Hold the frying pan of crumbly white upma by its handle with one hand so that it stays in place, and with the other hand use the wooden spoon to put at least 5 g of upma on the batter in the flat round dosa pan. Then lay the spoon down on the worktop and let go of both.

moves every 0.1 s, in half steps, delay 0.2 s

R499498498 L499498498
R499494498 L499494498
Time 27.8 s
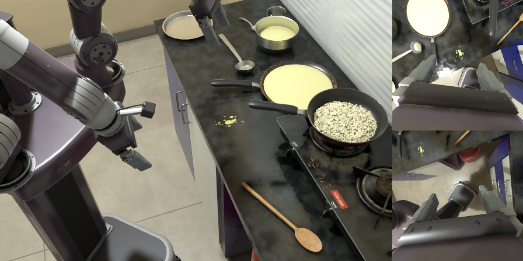C547 R457678403528592527525520405094e387581397 L508682512536593488468500405094e440584493

R499482498e500482500 L499480498e500482500
R497464500e500464500 L497464500e500464500
R497452500e498454501 L497450500e499454498
R497446500e493456501 L497444500e495454497
R499448498e496458501 L499448498e495456497
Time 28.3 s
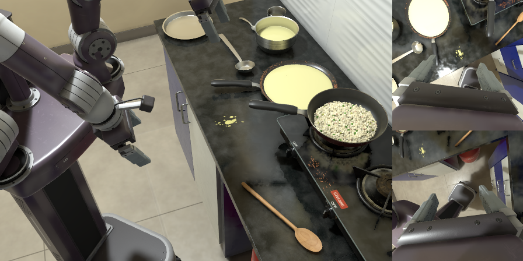C547 R457673403528592527525520405094e387578397 L508677512536593488468500405094e440581493

R497456497e500458500 L497456497e500458500
R499460498e503458500 L499460498e501458502
R499464498e504458499 L499462498e504460502
R497474500e509462498 L497472500e507464505
hold
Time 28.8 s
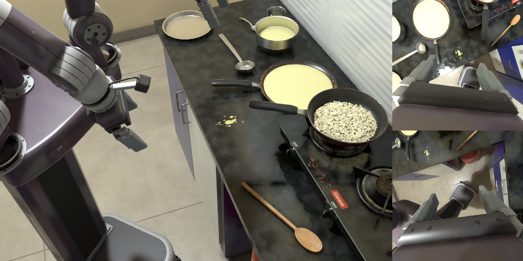C547 R457660403528592527525520405094e386566397 L508665512536593488468500405094e439569492

hold
hold
hold
hold
L501498492499502498489
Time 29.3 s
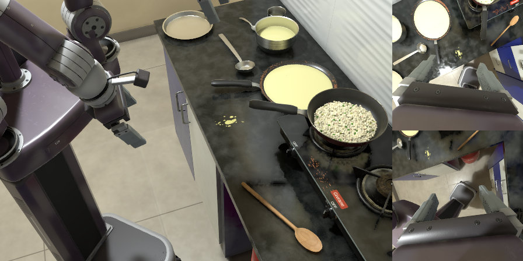C547 R457658403528592527525520405094e387561397 L508662512536593488468500405094e440565493

L503500482499504498461
L505502469497506497500
L509506455496508495491
L516518432495512494500
L523530413492516491500
L525540403489518491500
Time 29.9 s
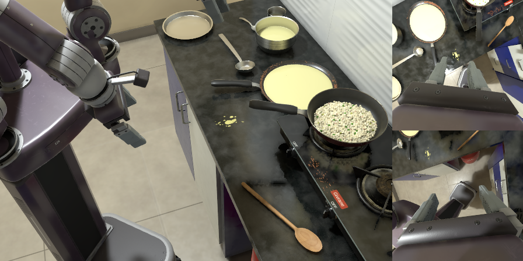C547 R457658403528592527525520405094e387561397 L510663506537592485464499407047e441565492

L525548406489518491500
L525556408491516489500
L523560413491514489500
L520562415492514491500
L520564418494514490500
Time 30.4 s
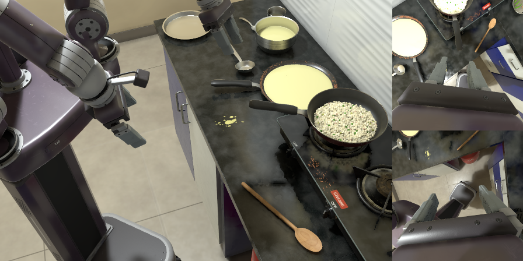C547 R457658403528592527525520405094e387561397 L516676482540588473450496413047e451570489

L521568419493512488500
L521570422493512488500
L519572424494512490500
L519572426494512490500
L519574429493512488500
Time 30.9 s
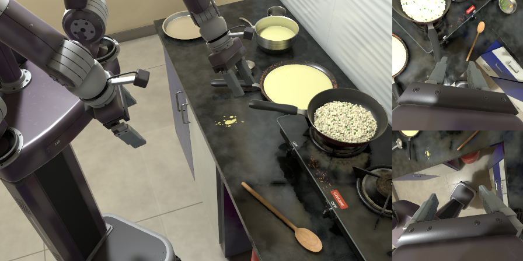C547 R457658403528592527525520405094e387561397 L522694460543583463440496420047e463586482

L519576429493512488500
L519578432494512490500
L518580435494512490500
L518580435493512488500
L518582438494510487500
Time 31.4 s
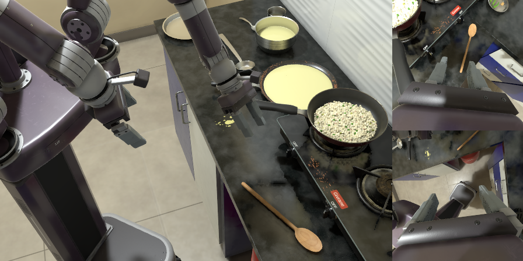C547 R457658403528592527525520405094e387561397 L528716441544577454431497428047e472608474

L516584442494510487500
L516584445495508491500
L515578453496504495500
L513570463
L511562473
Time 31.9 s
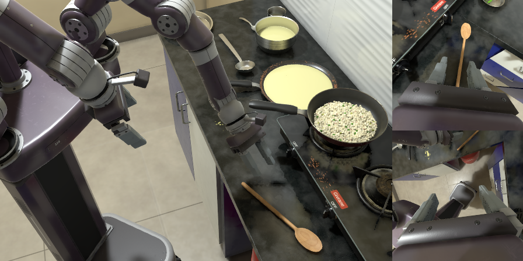C547 R457658403528592527525520405094e387561397 L533739424545571446424499435047e479634465

L508554478500500497500
L504538486
L502524493
L502510496
hold
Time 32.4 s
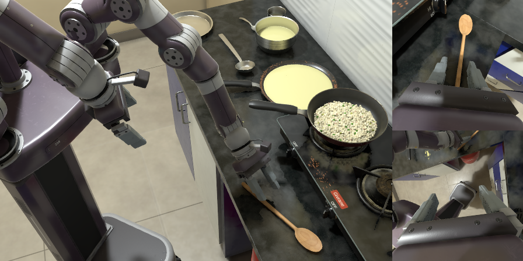C547 R457658403528592527525520405094e387561397 L536755417546570445423500436047e480652461

hold
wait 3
L498496501
hold
hold
hold
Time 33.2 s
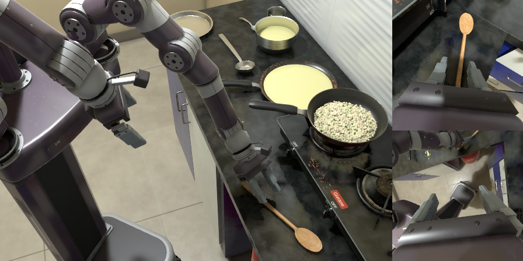C547 R457658403528592527525520405094e387561397 L536756416546570445423500436047e480654460

L494500500500500500492
L492502499
L490504501
L490506501
L490508501
L490508501500500500495
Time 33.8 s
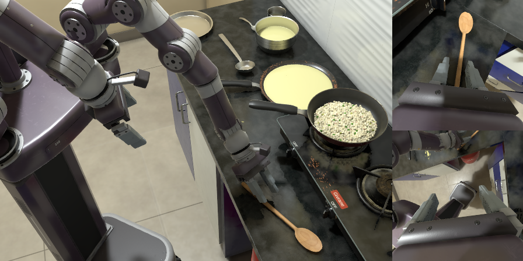C547 R457658403528592527525520405094e387561397 L535757416546570445423500436039e480654460

L493508501
L497508500
L497508500
L497510500
L498510501
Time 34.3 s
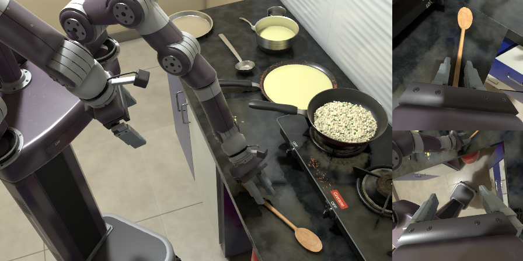C547 R457658403528592527525520405094e387561397 L534759416546570445423500436034e479656460

L498510501
L500508500
L497510500
L497510500
L498510501
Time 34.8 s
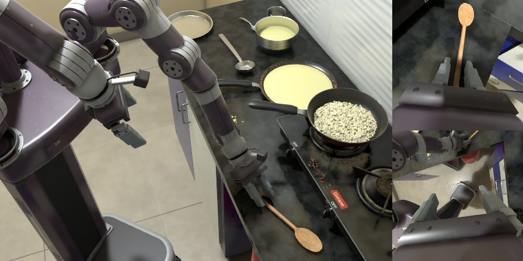C547 R457658403528592527525520405094e387561397 L534762416546570445423500436034e479660460

L498498501
hold
hold
hold
L499498498
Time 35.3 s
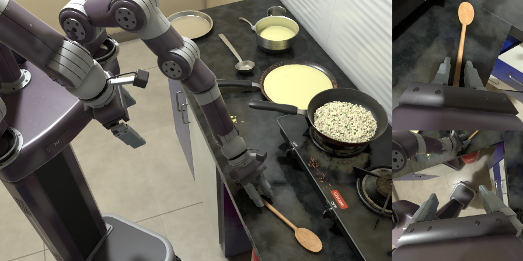C547 R457658403528592527525520405094e387561397 L534763416546570445423500436034e479660460

hold
hold
L500496500
L498494501499500498466
hold
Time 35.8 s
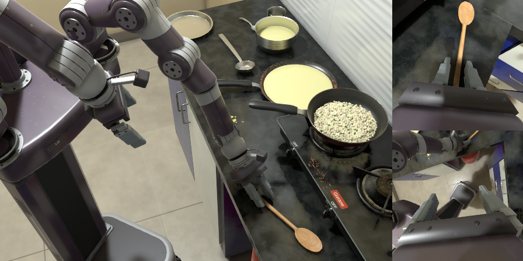C547 R457658403528592527525520405094e387561397 L534763416546570445423500436034e479660460

L497498500500500500500
hold
hold
L498498501
hold
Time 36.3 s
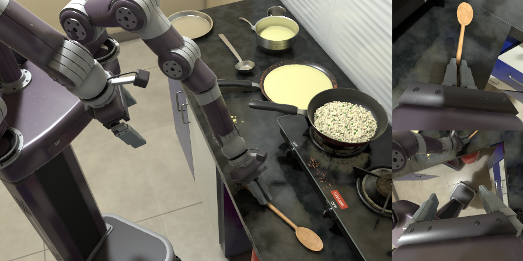C547 R457658403528592527525520405094e387561397 L534763416546569445423500436011e479660460

hold
L496482501
L494462502
L493434504
R498500501500500500488 L492410506
R502504506500502497500 L493398514
R510510515502506496479 L494396521
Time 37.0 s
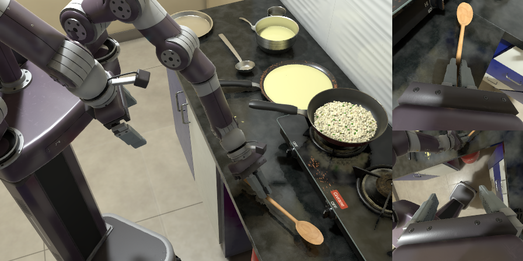C547 R457658403528592527525520405092e387561397 L533753417546569445423500436011e479652460

R530524532502510493500 L498398528500500500500
R548536548505514490500 L504400536
R560546562507518486500 L509406545
R565552568508520485500 L511410553498498501500
R565554568508522485500 L513414562
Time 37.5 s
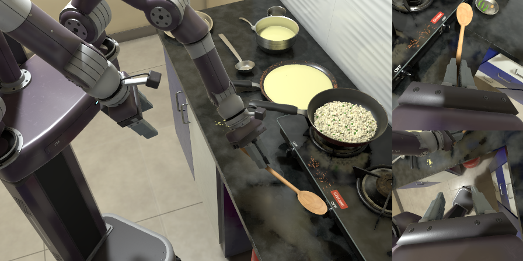C547 R465665411535590527518521404061e394563397 L533726424547569445424501435011e476626465

R564552566508522485500 L514418566500496500500
R564550566508520485500 L517424572
R564548566508518485500 L519430575501496502500
R567548567508518485500 L523436580505496506500
R567548567510518484500 L526440583509496508500
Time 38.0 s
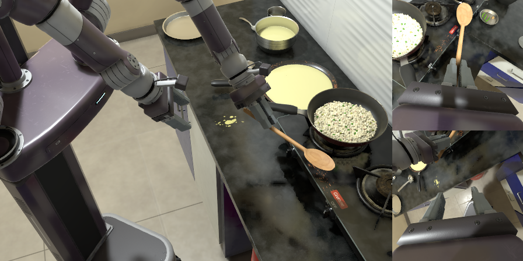C547 R483680428549584523502526403061e411575405 L537705442548569446425500433011e473607476

R567548567511518485500 L527446587513498512500
R567544567511518485500 L526450590516496516500
R568544565511518483500 L529454590517496517500
R568542565511518483500 L530460592519496516500
R568540565513516484500 L532468596521496519500
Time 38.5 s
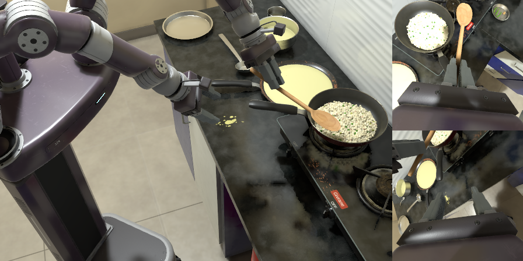C547 R502695446562576520490533406061e417602414 L545691465542579455428499431011e474593487

R570538564511514485500 L534478597524494522500
R566534560508510491500 L535494591526492525500
R558530553505504493500 L532508578528492526500
R550526547 L520516551524494522500
R542520538 L508514525517496514500
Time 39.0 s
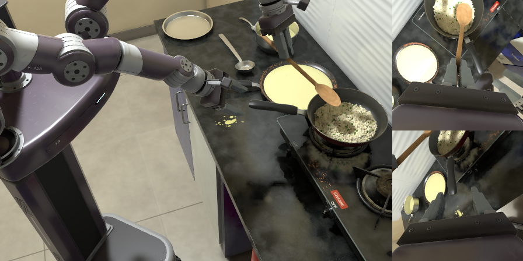C547 R521706463571568517482542411061e425629424 L554686489527593473431499428011e481592494

R528510526 L501506507511498507500
R514504517
hold
R500498503
hold
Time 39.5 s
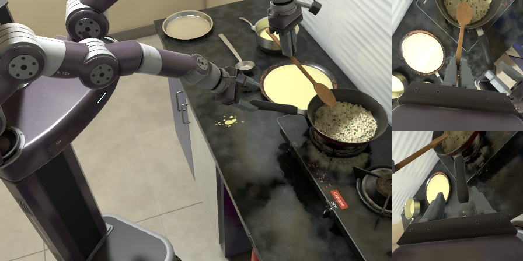C547 R530711471572567518483542411061e434638431 L557689494518597484432500426011e486598494

hold
hold
hold
R495496497
R493494498 L495496497
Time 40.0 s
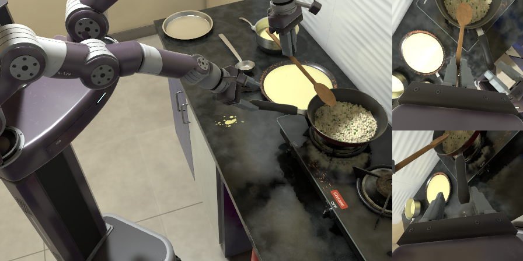C547 R531711471572567518483542411061e435639431 L557689494518597484432500426011e486598494

hold
R496496498
hold
hold
R502504499
R507510499500500500495
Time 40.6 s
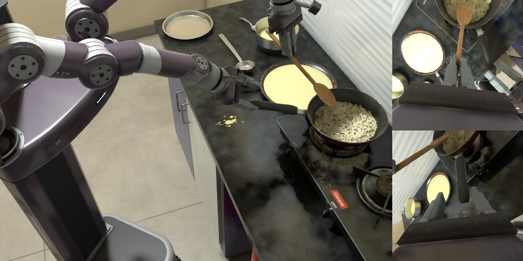C547 R530710471572567518483542411061e435638431 L557689493518597484432500426011e486597493

R516520497
R526528497500502500496
R529532497
R526528497
R519518497
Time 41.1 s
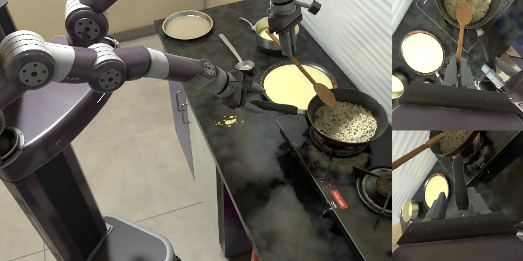C547 R535716471572567517482542411053e438642432 L557689493518597484432501426011e486597493

R509510498
R502504499
hold
hold
R496498498502500499460
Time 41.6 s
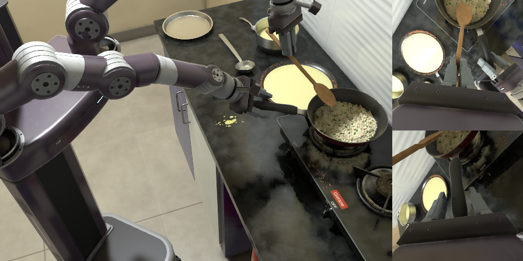C547 R539720471572567517482542411053e443648433 L557689493518597484432500426011e486597493

R496498498502500499460
R496496498500500500460
R496496498499500498490
R496496498499500498490
R496496498500500500490
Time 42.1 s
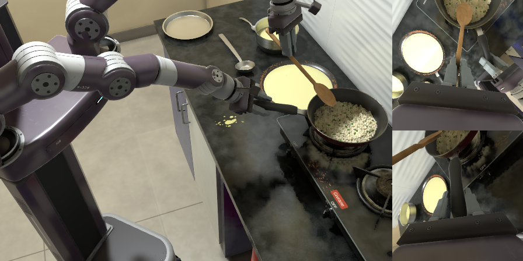C547 R539721471572567517482543411035e442649433 L557689493518597484432500426011e486597493

hold
hold
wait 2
L500502494501500502500
L507510486504500505500
L514522480505502506500
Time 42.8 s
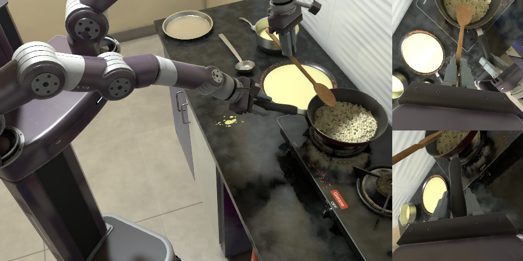C547 R539721471572567518482543411035e442649433 L557689493518597484432500426011e486597493

L518532475505502506500
L516536479
L511536485499500496500
L508534488494500492500
L510534484490500488500
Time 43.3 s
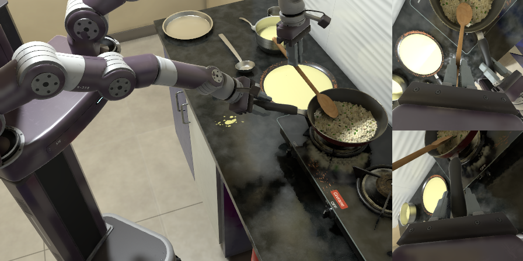C547 R539721471572567518482543411035e442649432 L561696489513598487432499427011e492606490

L516532481487500485500
L518532477485500482500
L520528478485500482500
L520526478486500483500
L522522479487500485500
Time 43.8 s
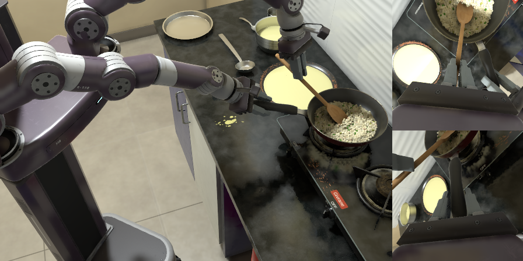C547 R539721471572567517482543411035e442649432 L565705484523595478431500427011e494611491

L520522478486500486500
L520518478487500485500
L520512478486500483500
R496496498 L516500481482500481500
L508486491479500478500
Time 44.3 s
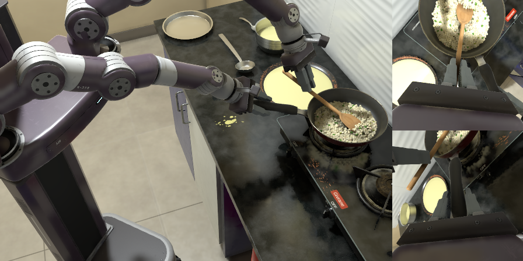C547 R539721471572567517482543411035e442649432 L572712479535587467431500427011e496619492

L497470503486496483500
L486464512491492489500
L482478515490490488500
L481496518485490482500
L483508517483490477500
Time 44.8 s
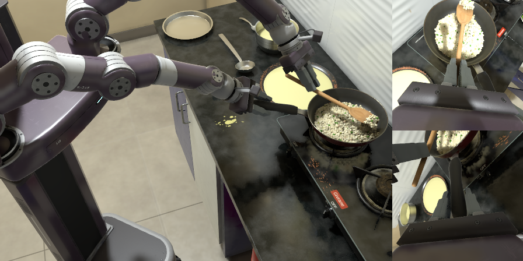C547 R539721471572567517482543411035e442649433 L573709478548576457434500425011e493618495

L486514517485492479500
L489512512489494483500
L492506506493496488500
L494500502
L496498501499498498500
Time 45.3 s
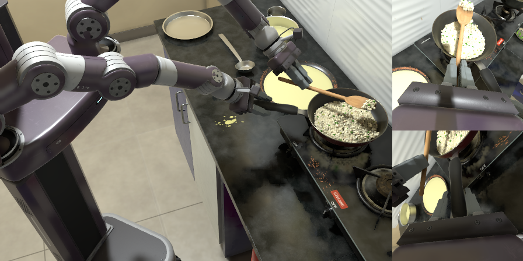C547 R539721471572567517482543411035e442649432 L570711482563561453440500420011e488623499

hold
hold
hold
hold
hold
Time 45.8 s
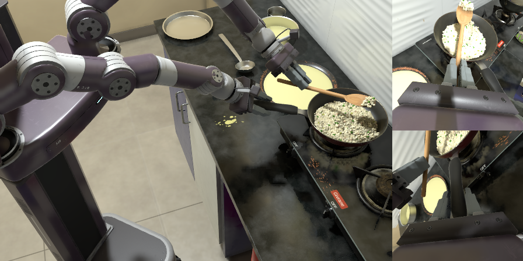C547 R539721471572567517482543411035e442649432 L570712483565559453441500419011e487624500

L493494504
L488494510499498498500
L480492522499494498500
L472490534500490500500
L463488549500486500500
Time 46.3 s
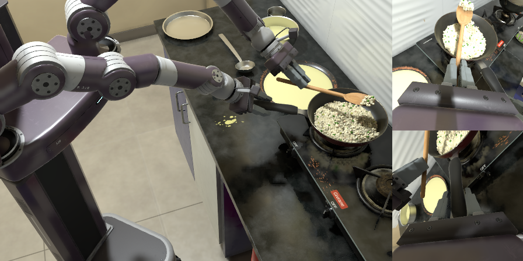C547 R539720471572567517482543411035e442649433 L569711484566559453442500419011e487624500

L458486559500484500500
L453488566500482500500
L451492570500480500500
L450496571500478500500
L449498569500478500500
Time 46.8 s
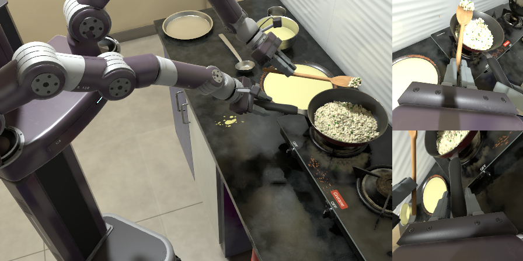C547 R539721471572567517482543411035e442649432 L560709497572558462453500412011e480618506

L449502569500476500500
L449510569500472500500
L450520568500470500500
L450528565500468500500
L454540560500464500500
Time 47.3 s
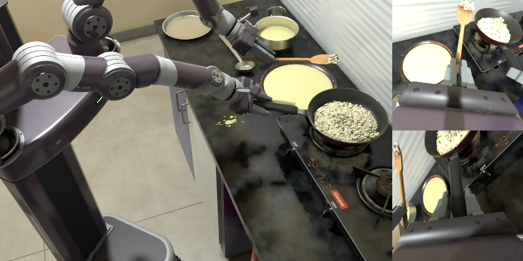C547 R539721471572567518482543411035e443649432 L547710516578558478473500404011e471615512

L457550555501464502500
L463556552501474504500
L470554554502486509500
L475550555501494520500
L482544550500498531500
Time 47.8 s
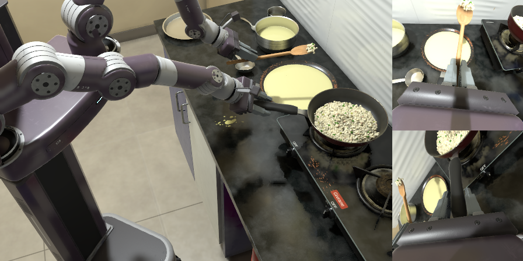C547 R539721471572567518482543411035e442649432 L536722532580560500501499400011e466623516

L489538533503500537500
L497530518510502536500
L502510506520506530500
L507492499526508525500
L509482498529510522500
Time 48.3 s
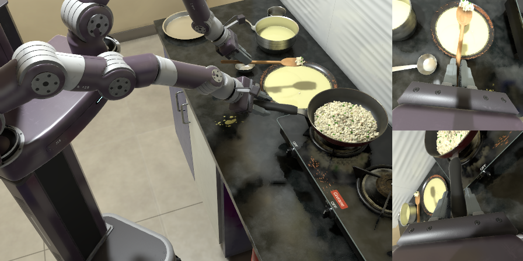C547 R539720471572567517482543411035e442649432 L533734543562579503502503400011e471626522

L510480499530510520500
L510482499528510521500
L510482499529512522500
L513478500531512521500
L512478498528514521500
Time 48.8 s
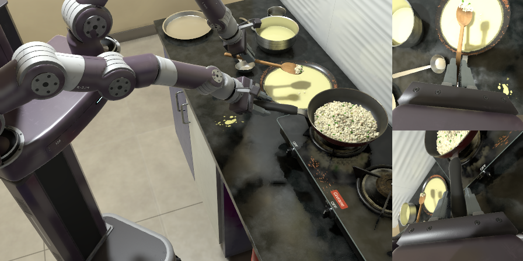C547 R539720471572567518482543411035e443649432 L536731543545587520490527404011e474623513

L513478500527514519500
L516478500525516521500
L516478500525518521500
L517478499525520521500
L518476500525520521500
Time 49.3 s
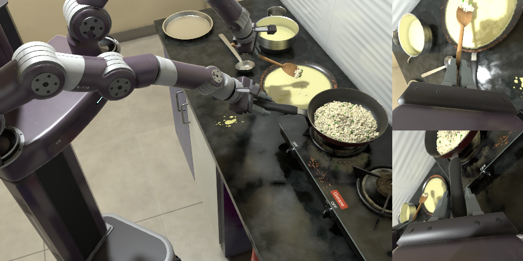C547 R539720471572567518482543411035e442649432 L540726544531587538470547417011e478623505

L518476500524520522500
L520476499522520520500
L520476499524520519500
L516480500520516514500
L510484499515512511500
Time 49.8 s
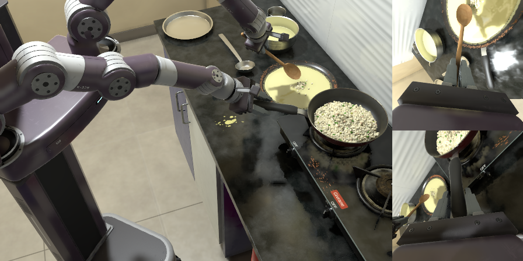C547 R539720471572567517482543411035e442649432 L546721544522583551445554436011e485623501

hold
L499496498501502502500
hold
hold
hold
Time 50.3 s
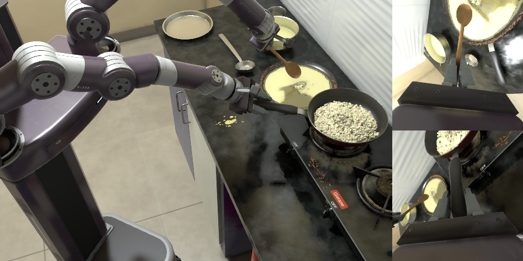C547 R539720471572567517482543411035e442649432 L549718544520579558435555448011e487624499

hold
hold
hold
hold
hold
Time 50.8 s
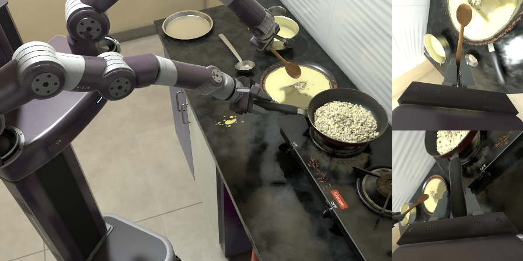C547 R539720471572567517482543411035e442649432 L549718544520579558435555448011e487624499

hold
hold
hold
hold
hold
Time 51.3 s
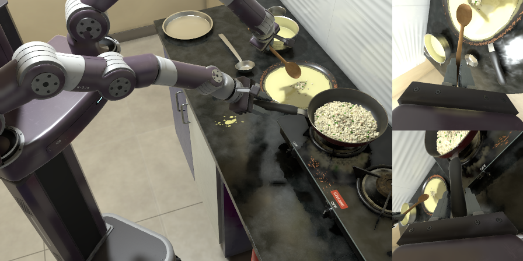C547 R539720471572567517482543411035e442649432 L549718544520579558435555448011e487624499

hold
hold
hold
hold
hold
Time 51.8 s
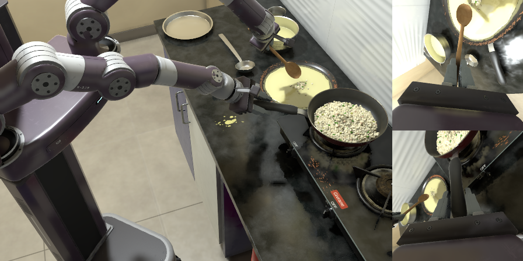C547 R539720471572567517482543411035e442649432 L549718544520579558435555448011e487624499

hold
hold
hold
hold
hold
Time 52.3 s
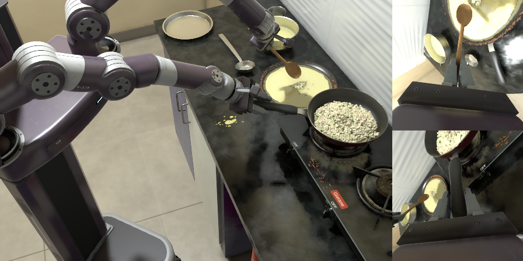C547 R539720471572567517482543411035e442649432 L549718544520579558435555448011e487624499

hold
hold
hold
hold
hold
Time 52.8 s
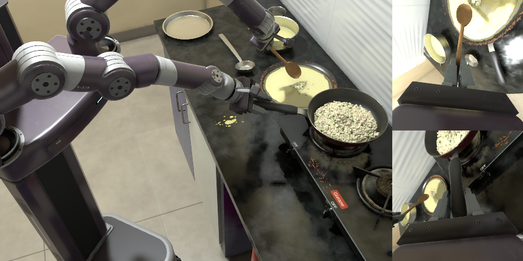C547 R539720471572567517482543411035e442649432 L549718544520579558435555448011e487624499

hold
hold
hold
hold
hold
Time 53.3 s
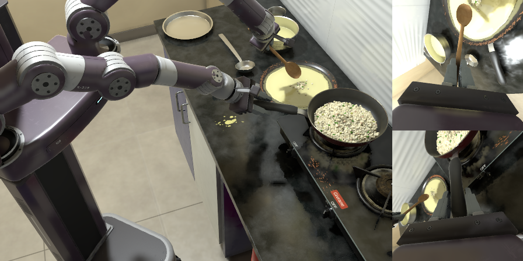C547 R539720471572567517482543411035e442649432 L549718544520579558435555448011e487624499

hold
hold
hold
hold
hold
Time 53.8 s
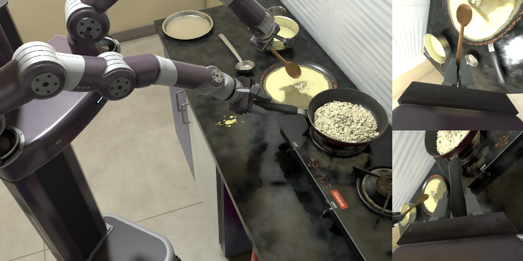C547 R539720471572567517482543411035e442649432 L549718544520579558435555448011e487624499

hold
hold
hold
hold
hold
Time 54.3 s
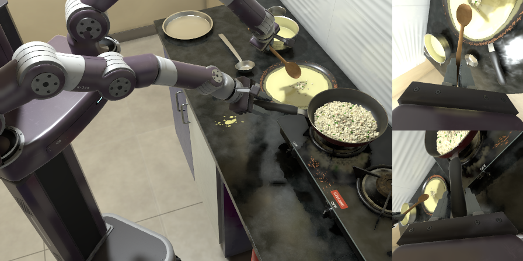C547 R539720471572567517482543411035e442649432 L549718544520579558435555448011e487624499

hold
hold
hold
hold
hold
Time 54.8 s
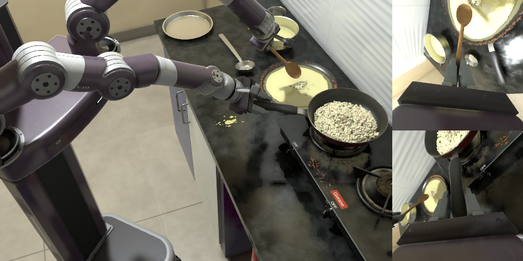C547 R539720471572567517482543411035e442649432 L549718544520579558435555448011e487624499

hold
hold
hold
hold
hold
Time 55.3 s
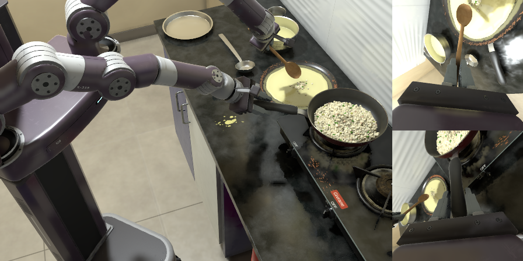C547 R539720471572567517482543411035e442649432 L549718544520579558435555448011e487624499

hold
hold
hold
hold
hold
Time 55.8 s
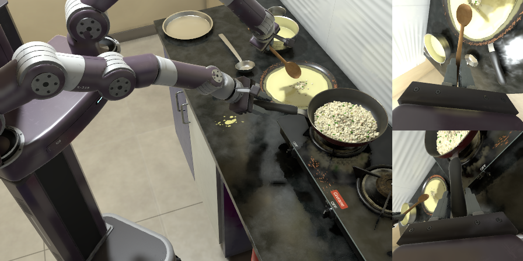C547 R539720471572567517482543411035e442649432 L549718544520579558435555448011e487624499

hold
hold
hold
hold
hold
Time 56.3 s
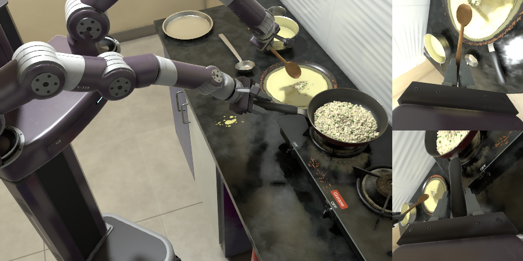C547 R539720471572567517482543411035e442649432 L549718544520579558435555448011e487624499

hold
hold
hold
hold
hold
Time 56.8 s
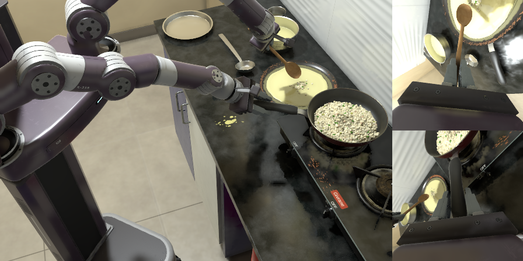C547 R539720471572567517482543411035e442649432 L549718544520579558435555448011e487624499

hold
hold
hold
hold
hold
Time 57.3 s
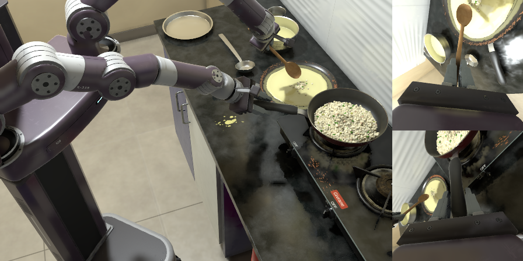C547 R539720471572567518482543411035e442649432 L549718544520579558435555448011e487624499

hold
hold
hold
hold
hold
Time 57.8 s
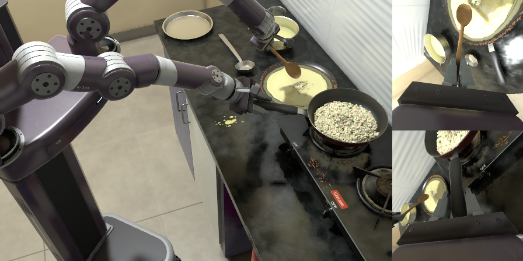C547 R539720471572567518482543411035e442649432 L549718544520579558435555448011e487624499

hold
hold
hold
hold
hold
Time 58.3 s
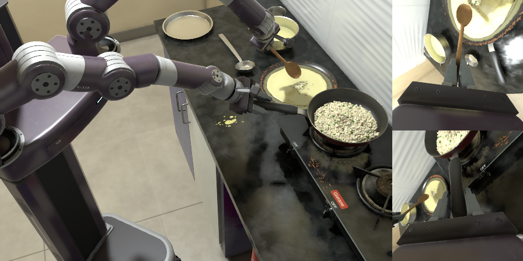C547 R539720471572567518482543411035e442649432 L549718544520579558435555448011e487624499

hold
hold
hold
hold
hold
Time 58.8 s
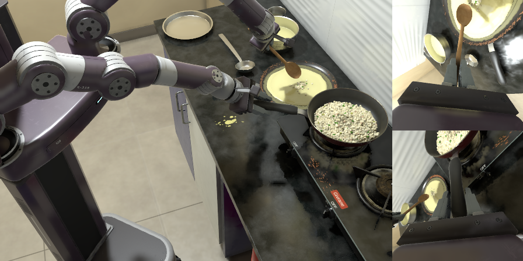C547 R539720471572567518482543411035e442649432 L549718544520579558435555448011e487624499

hold
hold
hold
hold
hold
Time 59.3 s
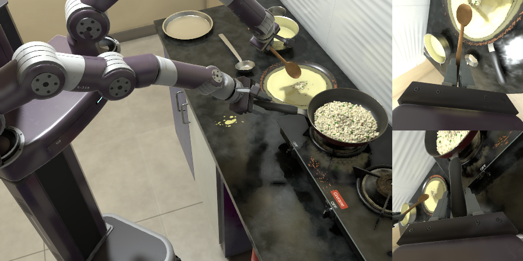C547 R539720471572567518482543411035e442649432 L549718544520579558435555448011e487624499

hold
hold
hold
hold
hold
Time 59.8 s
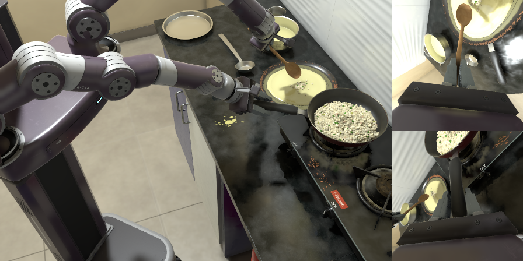C547 R539720471572567518482543411035e442649432 L549718544520579558435555448011e487624499

hold
hold
hold
hold
hold
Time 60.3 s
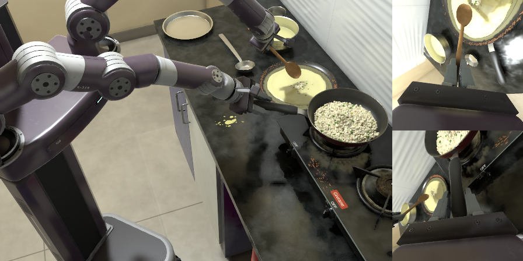C547 R539720471572567518482543411035e442649432 L549718544520579558435555448011e487624499

hold
hold
hold
hold
hold
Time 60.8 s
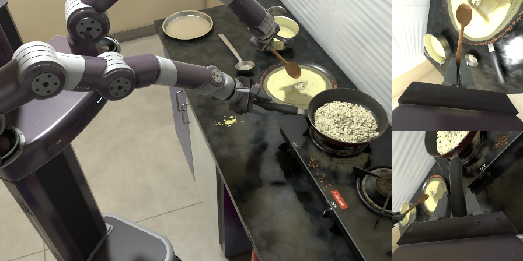C547 R539720471572567518482543411035e442649432 L549718544520579558435555448011e487624499

hold
hold
hold
hold
hold
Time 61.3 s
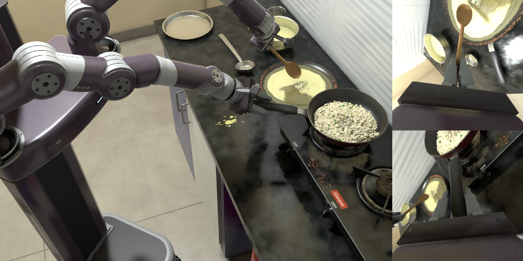C547 R539720471572567518482543411035e442649432 L549718544520579558435555448011e487624499

hold
L499482498501502492500
L500466497497504481500
L504442492493508470500
L507422486489512459500
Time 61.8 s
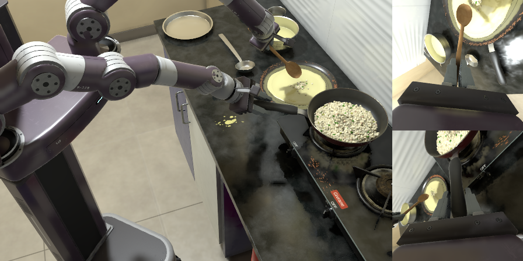C547 R539721471572567517482543411035e442649432 L549717544522578558436557448011e486623498

L508414475481516456500
L510416465474520459500
L511420457466522466500
L513424447460522471500
L512432437458524481500
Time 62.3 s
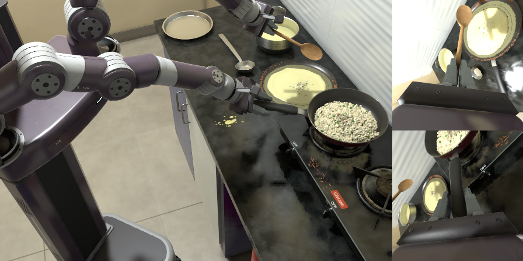C547 R540721471572567518482543411035e443649432 L552698539555572543452569446011e469611498

L513438429454524492500
L510450421451522504500
L507462415453520519500
L503478414459516532500
L500492416467510541500
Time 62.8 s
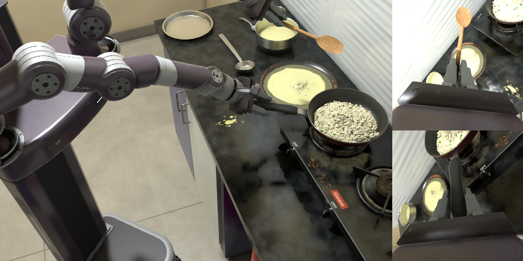C547 R539721471572567518482543411035e442649432 L556682522569573502448551431011e466594501

L496502424477502548500
L496510433486494551500
L496520443499486548500
L499528449508482540500
L501526460509486524500
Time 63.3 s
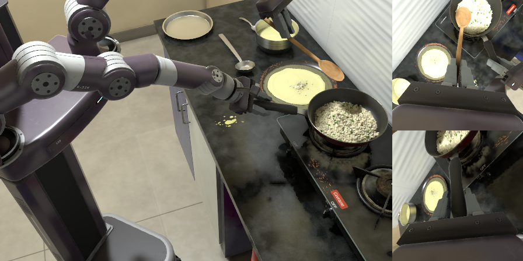C547 R539720471572567518482543411035e442649432 L557680501537590477434508426011e478589499

L501518470506492508500
L500508484
hold
hold
hold
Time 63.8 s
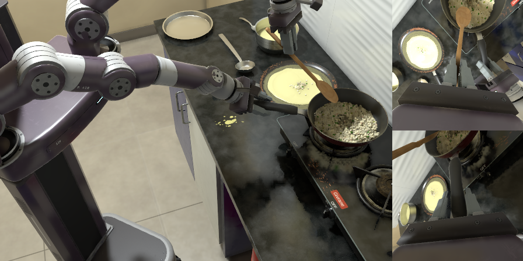C547 R539720471572567518482543411035e442649433 L557686492520597485441500419011e485595493

hold
L496496498
hold
L497502497501500502500
L503510495503500503500
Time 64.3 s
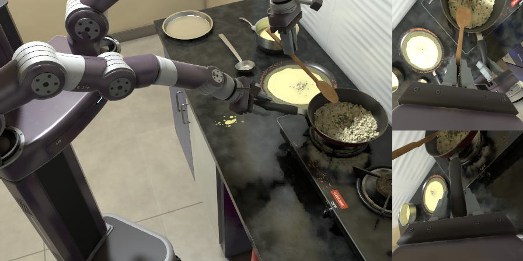C547 R539721471572567518482543411035e442649432 L557687492521597485441500420011e485595493

L511524491505500506500
L514538486508500509500
L514544486506498508500
L511542488
L509538489498500494500
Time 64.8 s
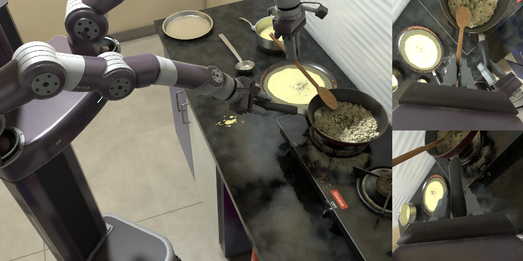C547 R539720471572567518482543411035e442649432 L560692491515598488441500420011e490601491

L509536489494500490500
L512534487490500485500
L519532482487500482500
L521530482486500480500
L521528482486502480500
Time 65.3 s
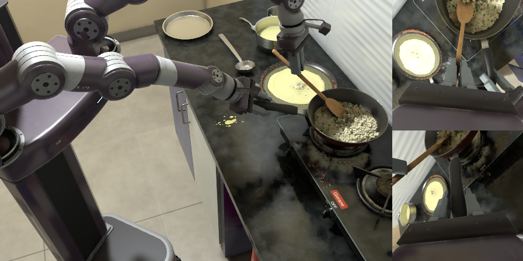C547 R539721471572567518482543411035e442649433 L564703488520597485441500419011e493609491

L521526482486500480500
L521524482487500482500
L523520481489500483500
L523516481487500482500
L520506483485500479500
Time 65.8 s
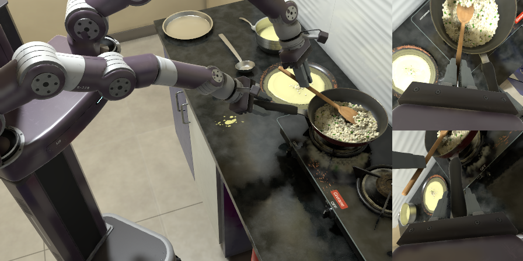C547 R539720471572567517482543411035e442649432 L570712483535590474441500419011e495615492

L514492488484500474500
L502476496486498478500
L491464508491494486500
L482470513493492488500
L480488514489490483500
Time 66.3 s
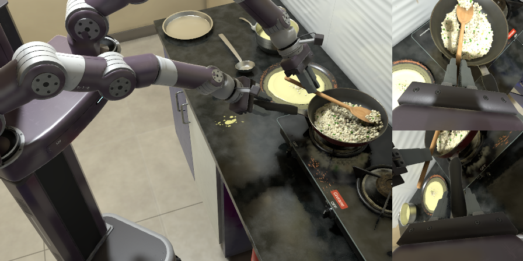C547 R539721471572567518482543411035e442649433 L575713479551578464441500419011e494620494

L483504514486490478500
L486512514485490476500
L488514510488492479500
L491510505493494485500
L494502502496496493500
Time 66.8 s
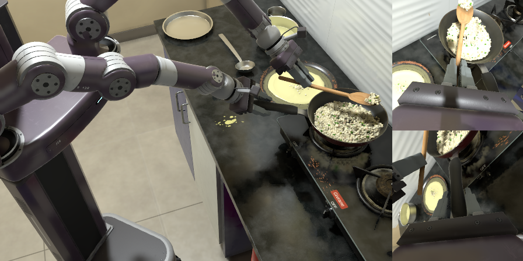C547 R539721471572567518482543411035e442649432 L571711483565565461449500414011e488620497

hold
L496496498499500498500
hold
hold
hold
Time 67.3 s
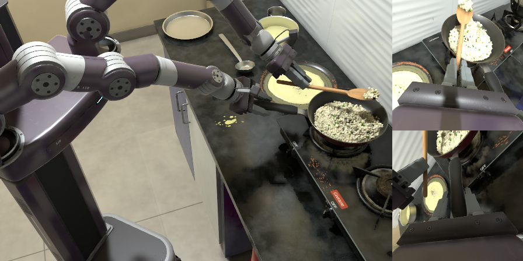C547 R539721471572567518482543411035e442649432 L571713484571559461452500413011e486624498

hold
hold
hold
hold
hold
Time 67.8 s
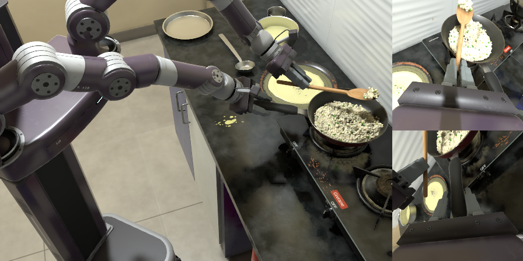C547 R539721471572567518482543411035e442649432 L571713484571559461451500413011e486624498

hold
hold
hold
hold
hold
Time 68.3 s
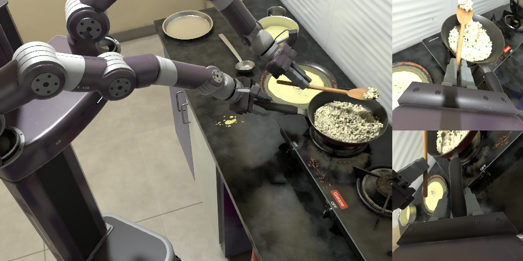C547 R539721471572567518482543411035e442649432 L571713484571559461451500413011e486624498

L491496505500498500500
L485496510500496500500
L476496521500490500500
L467494533500486497500
L454494544502480499500
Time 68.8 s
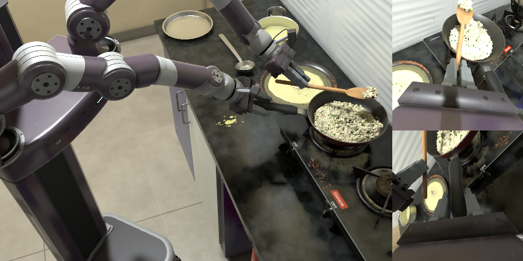C547 R539721471572567518482543411035e442649433 L569713485571559462453500412011e486623498

L446496554500476500500
L442498559500472500500
L441502560500470500500
L439508562500466500500
L442514565500466500500
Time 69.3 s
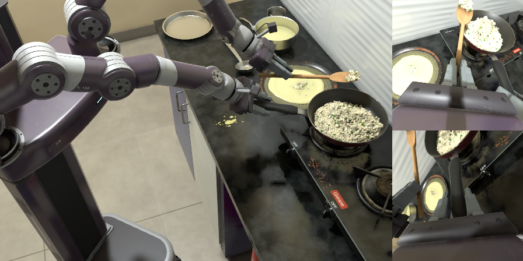C547 R539721471572567518482543411035e443649432 L558712498578558476470500404011e477619501

L446520566500468500500
L449524567500470500500
L454526570500480500500
L461526572
L467530572500496500500
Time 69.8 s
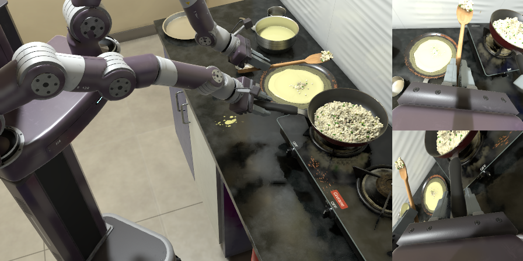C547 R539721471572567518482543411035e443649432 L544717515581558499499500400011e469619504

L468532571
L469536568503498503500
L467536567502500509500
L469532560500500521500
L473528554499500533500
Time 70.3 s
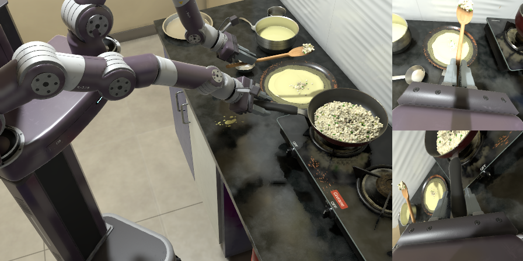C547 R539721471572567517482543411035e442649432 L535726534580559502503500400011e466627517

L484524540504500536500
L494520521510502533500
L504504507517504530500
L508490501526508525500
L509482498529510522500
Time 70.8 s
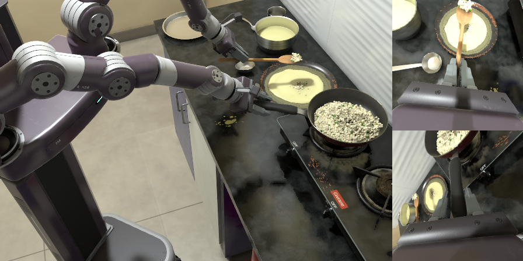C547 R539720471572567517482543411035e442649432 L531734547562578503501503400011e469627524

L509480498529510522500
L510480499529510522500
L510480499531510521500
L510482499530512520500
L512478498528514521500
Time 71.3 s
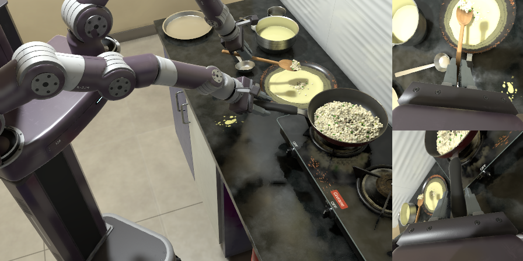C547 R539720471572567518482543411035e442649432 L534731548545587520490527404011e474622516

L514478498527516522500
L516478500527516522500
L516478500525518521500
L517478499524520519500
L520476499524520519500
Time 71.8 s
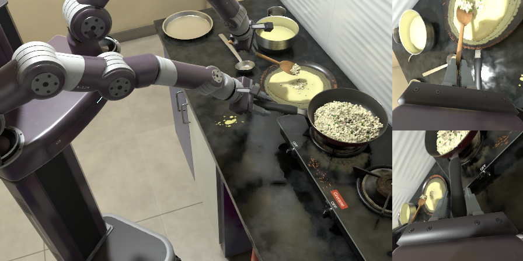C547 R539720471572567518482543411035e442649432 L538726548531587538470546417011e479621508

L518476500525520521500
L518476500525520521500
L518476500524520519500
L516480500519516516500
L510484499513512512500
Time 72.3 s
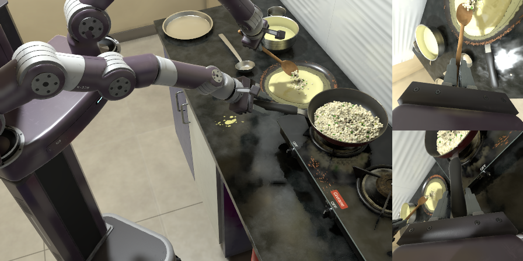C547 R539720471572567518482543411035e442649432 L543721548522582552446555436011e485621503

L504490499
hold
hold
hold
hold
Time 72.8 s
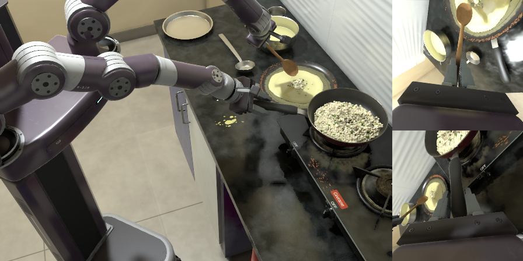C547 R539720471572567518482543411035e442649432 L546718548520579558435555447011e487622501

hold
hold
hold
hold
hold
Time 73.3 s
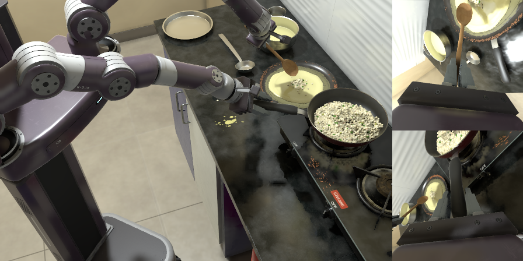C547 R539720471572567518482543411035e442649432 L546718548520579558435555447011e487622501

hold
hold
hold
hold
hold
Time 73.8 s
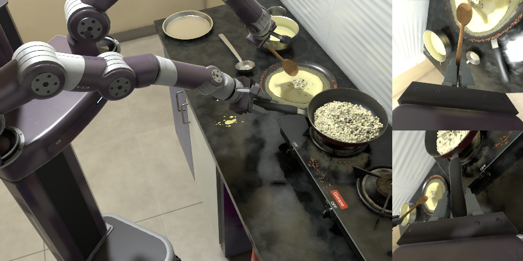C547 R539720471572567518482543411035e442649432 L546718548520579558435555447011e487622501

hold
hold
hold
hold
hold
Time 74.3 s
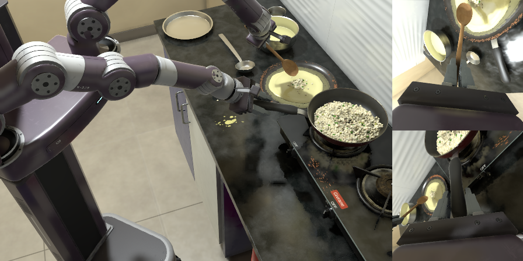C547 R539720471572567518482543411035e442649432 L546718548520579558435555447011e487622501

hold
hold
hold
hold
hold
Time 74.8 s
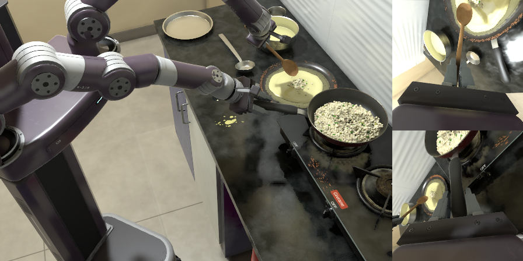C547 R539720471572567518482543411035e442649432 L546718548520579558435555447011e487622501

hold
hold
hold
hold
hold
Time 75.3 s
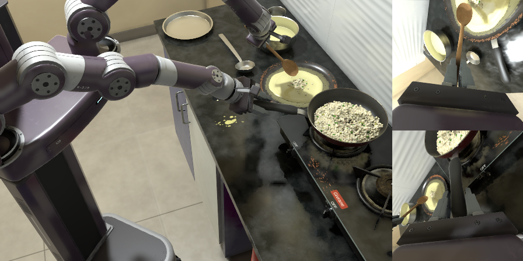C547 R539720471572567518482543411035e442649432 L546718548520579558435555447011e487622501

hold
hold
hold
hold
hold
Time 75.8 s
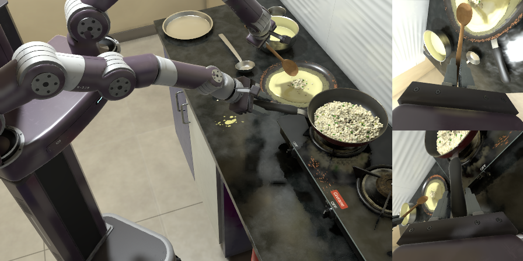C547 R539720471572567518482543411035e442649432 L546718548520579558435555447011e487622501

hold
hold
hold
hold
hold
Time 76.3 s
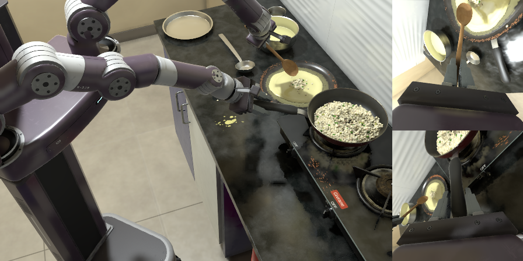C547 R539720471572567518482543411035e442649432 L546718548520579558435555447011e487622501

hold
hold
hold
hold
hold
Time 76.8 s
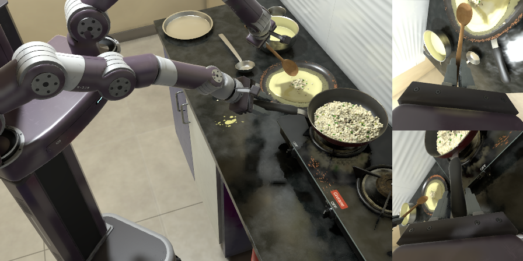C547 R539720471572567518482543411035e442649432 L546718548520579558435555447011e487622501

L492480496499498496500
L485466494495496491500
L468466490485492482500
L453472482474486469500
L446484473466484466500
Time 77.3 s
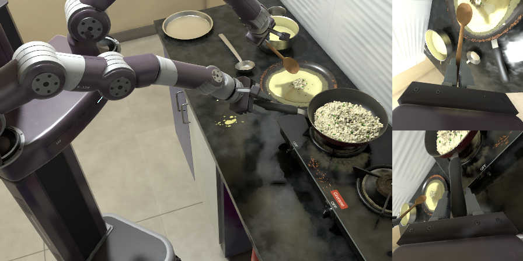C547 R539720471572567518482543411035e442649433 L545715548522579557438556446011e485619501

L445498465462486467500
L447514459460490468500
L449526452459492470500
L453536451458494472500
L460540453460498474500e457532508
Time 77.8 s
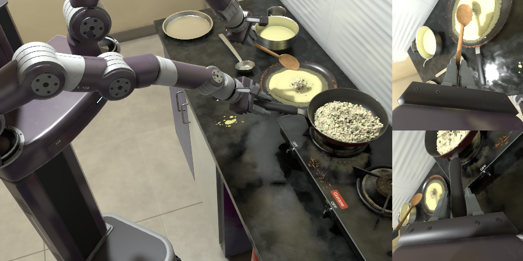C547 R540721471572567518482543411035e443649432 L533713540540584536461552424011e468611502

L466548453460500474500
L471556456458500472500
L471570454455504475500
L473578455454506476500
L475584455459508479500e541582573
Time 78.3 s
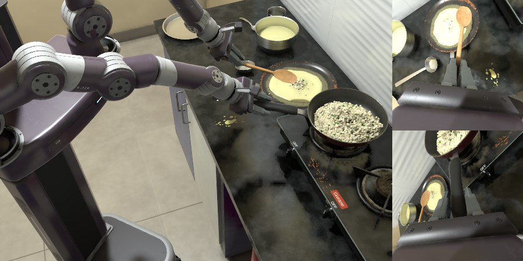C547 R539721470572567518482543411035e442649432 L524725528560580506473527407011e457620505

L480588454469508485500
L484582459481506490500
L484566466
L488550476499502498500
L491540484
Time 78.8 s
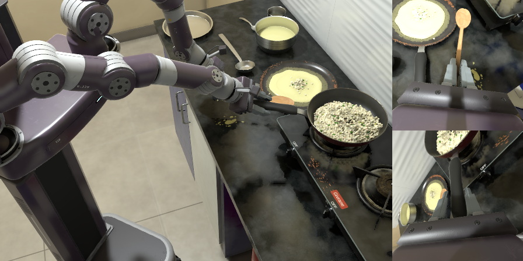C547 R539721471572567517482543412035e442649432 L519747517570567478469501405011e463641518

L495536491
L496532495
L495526497
L495516497
L497508497
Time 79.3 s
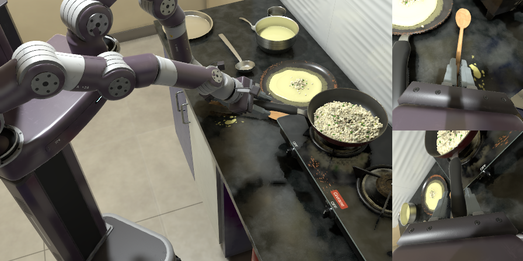C547 R539720471572567518482543411035e442649432 L518759513570567476468500405011e463653517

hold
hold
L496498498
hold
hold
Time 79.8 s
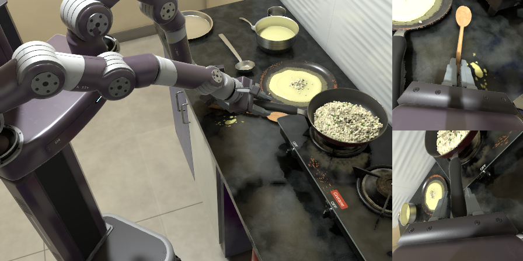C547 R539720471572567518482543411035e442649432 L518762512571567477469500405011e463655517

R496496498500500500524 L497498500500500500525
hold
hold
hold
R493496498 L499494498500500500503
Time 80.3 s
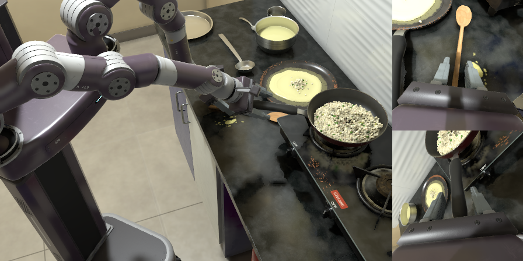C547 R539720471572567518482543411059e443649432 L518762512571567477469500405036e463656517

R486486496 L499478498
R474472493 L496458498500500500507
R453454487 L496430498
R436442483500500500506 L496408498500500500508
R429442478 L497400497
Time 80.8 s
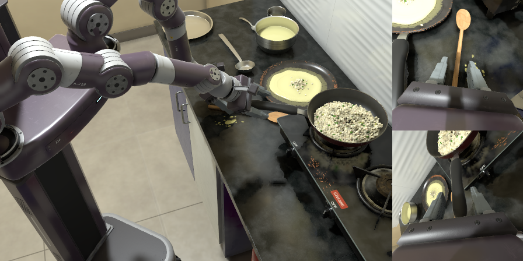C547 R537718470572567518482543411059e440646432 L518758513571567477469500405046e463651516

R433454476498500501504 L497406497
R450468482 L500430497
R468482490 L502458499
R486492496 L502480499
L500492500500500500503
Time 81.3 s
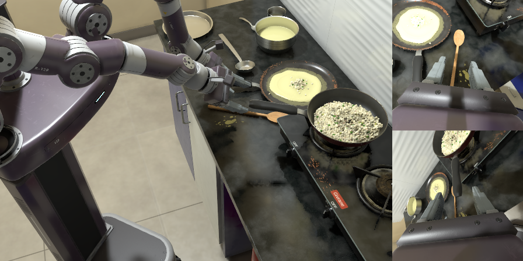C547 R521705465573566518483543411066e426632426 L517735512571567478469501405054e461630514

hold
hold
Le510500512
hold
hold
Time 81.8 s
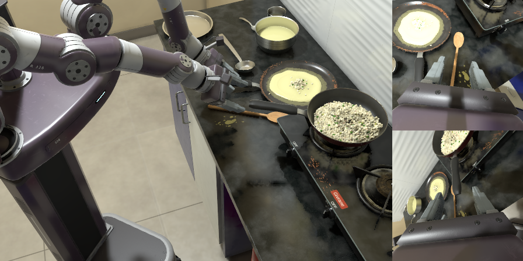C547 R520704465572567517482542411066e425630425 L518733513571567477469500405057e460627514

hold
hold
R496498498
hold
hold
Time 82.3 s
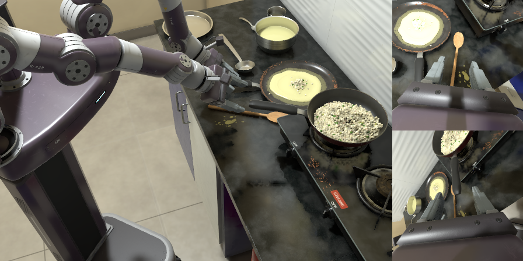C547 R520704465572567517482542411066e425630426 L518733512571567477469500405057e461627514

hold
hold
hold
hold
hold
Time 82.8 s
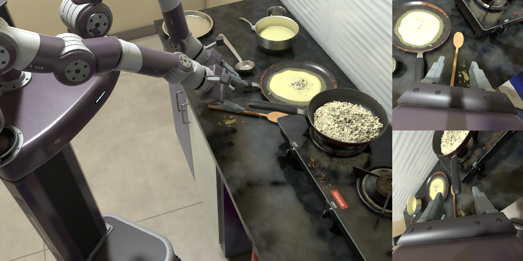C547 R520704465572567517482542411066e425630425 L518733512571567477469500405057e461627514

hold
hold
hold
hold
hold
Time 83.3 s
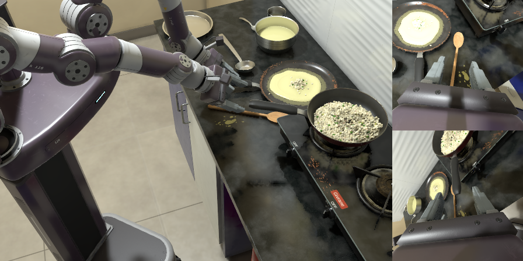C547 R520704465572567517482542411066e425630425 L518733512571567477469500405057e461627514

hold
hold
hold
hold
hold
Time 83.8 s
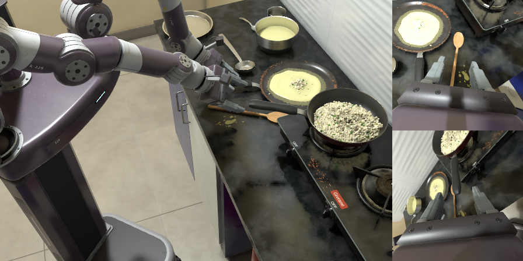C547 R520704465572567517482542411066e425630425 L518733512571567477469500405057e461627514

hold
hold
hold
hold
hold
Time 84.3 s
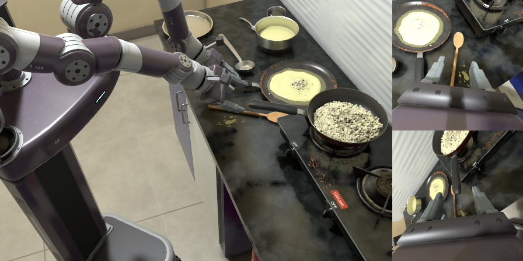C547 R520704465572567517482542411066e425630425 L518733512571567477469500405057e461627514

hold
hold
hold
hold
hold
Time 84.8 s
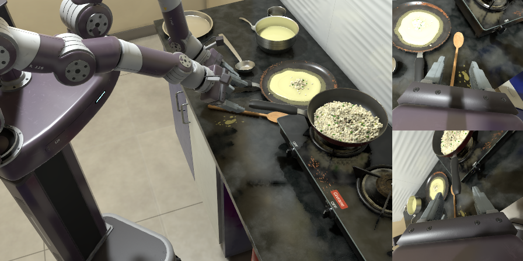C547 R520704465572567517482542411066e425630425 L518733512571567477469500405057e461627514

done
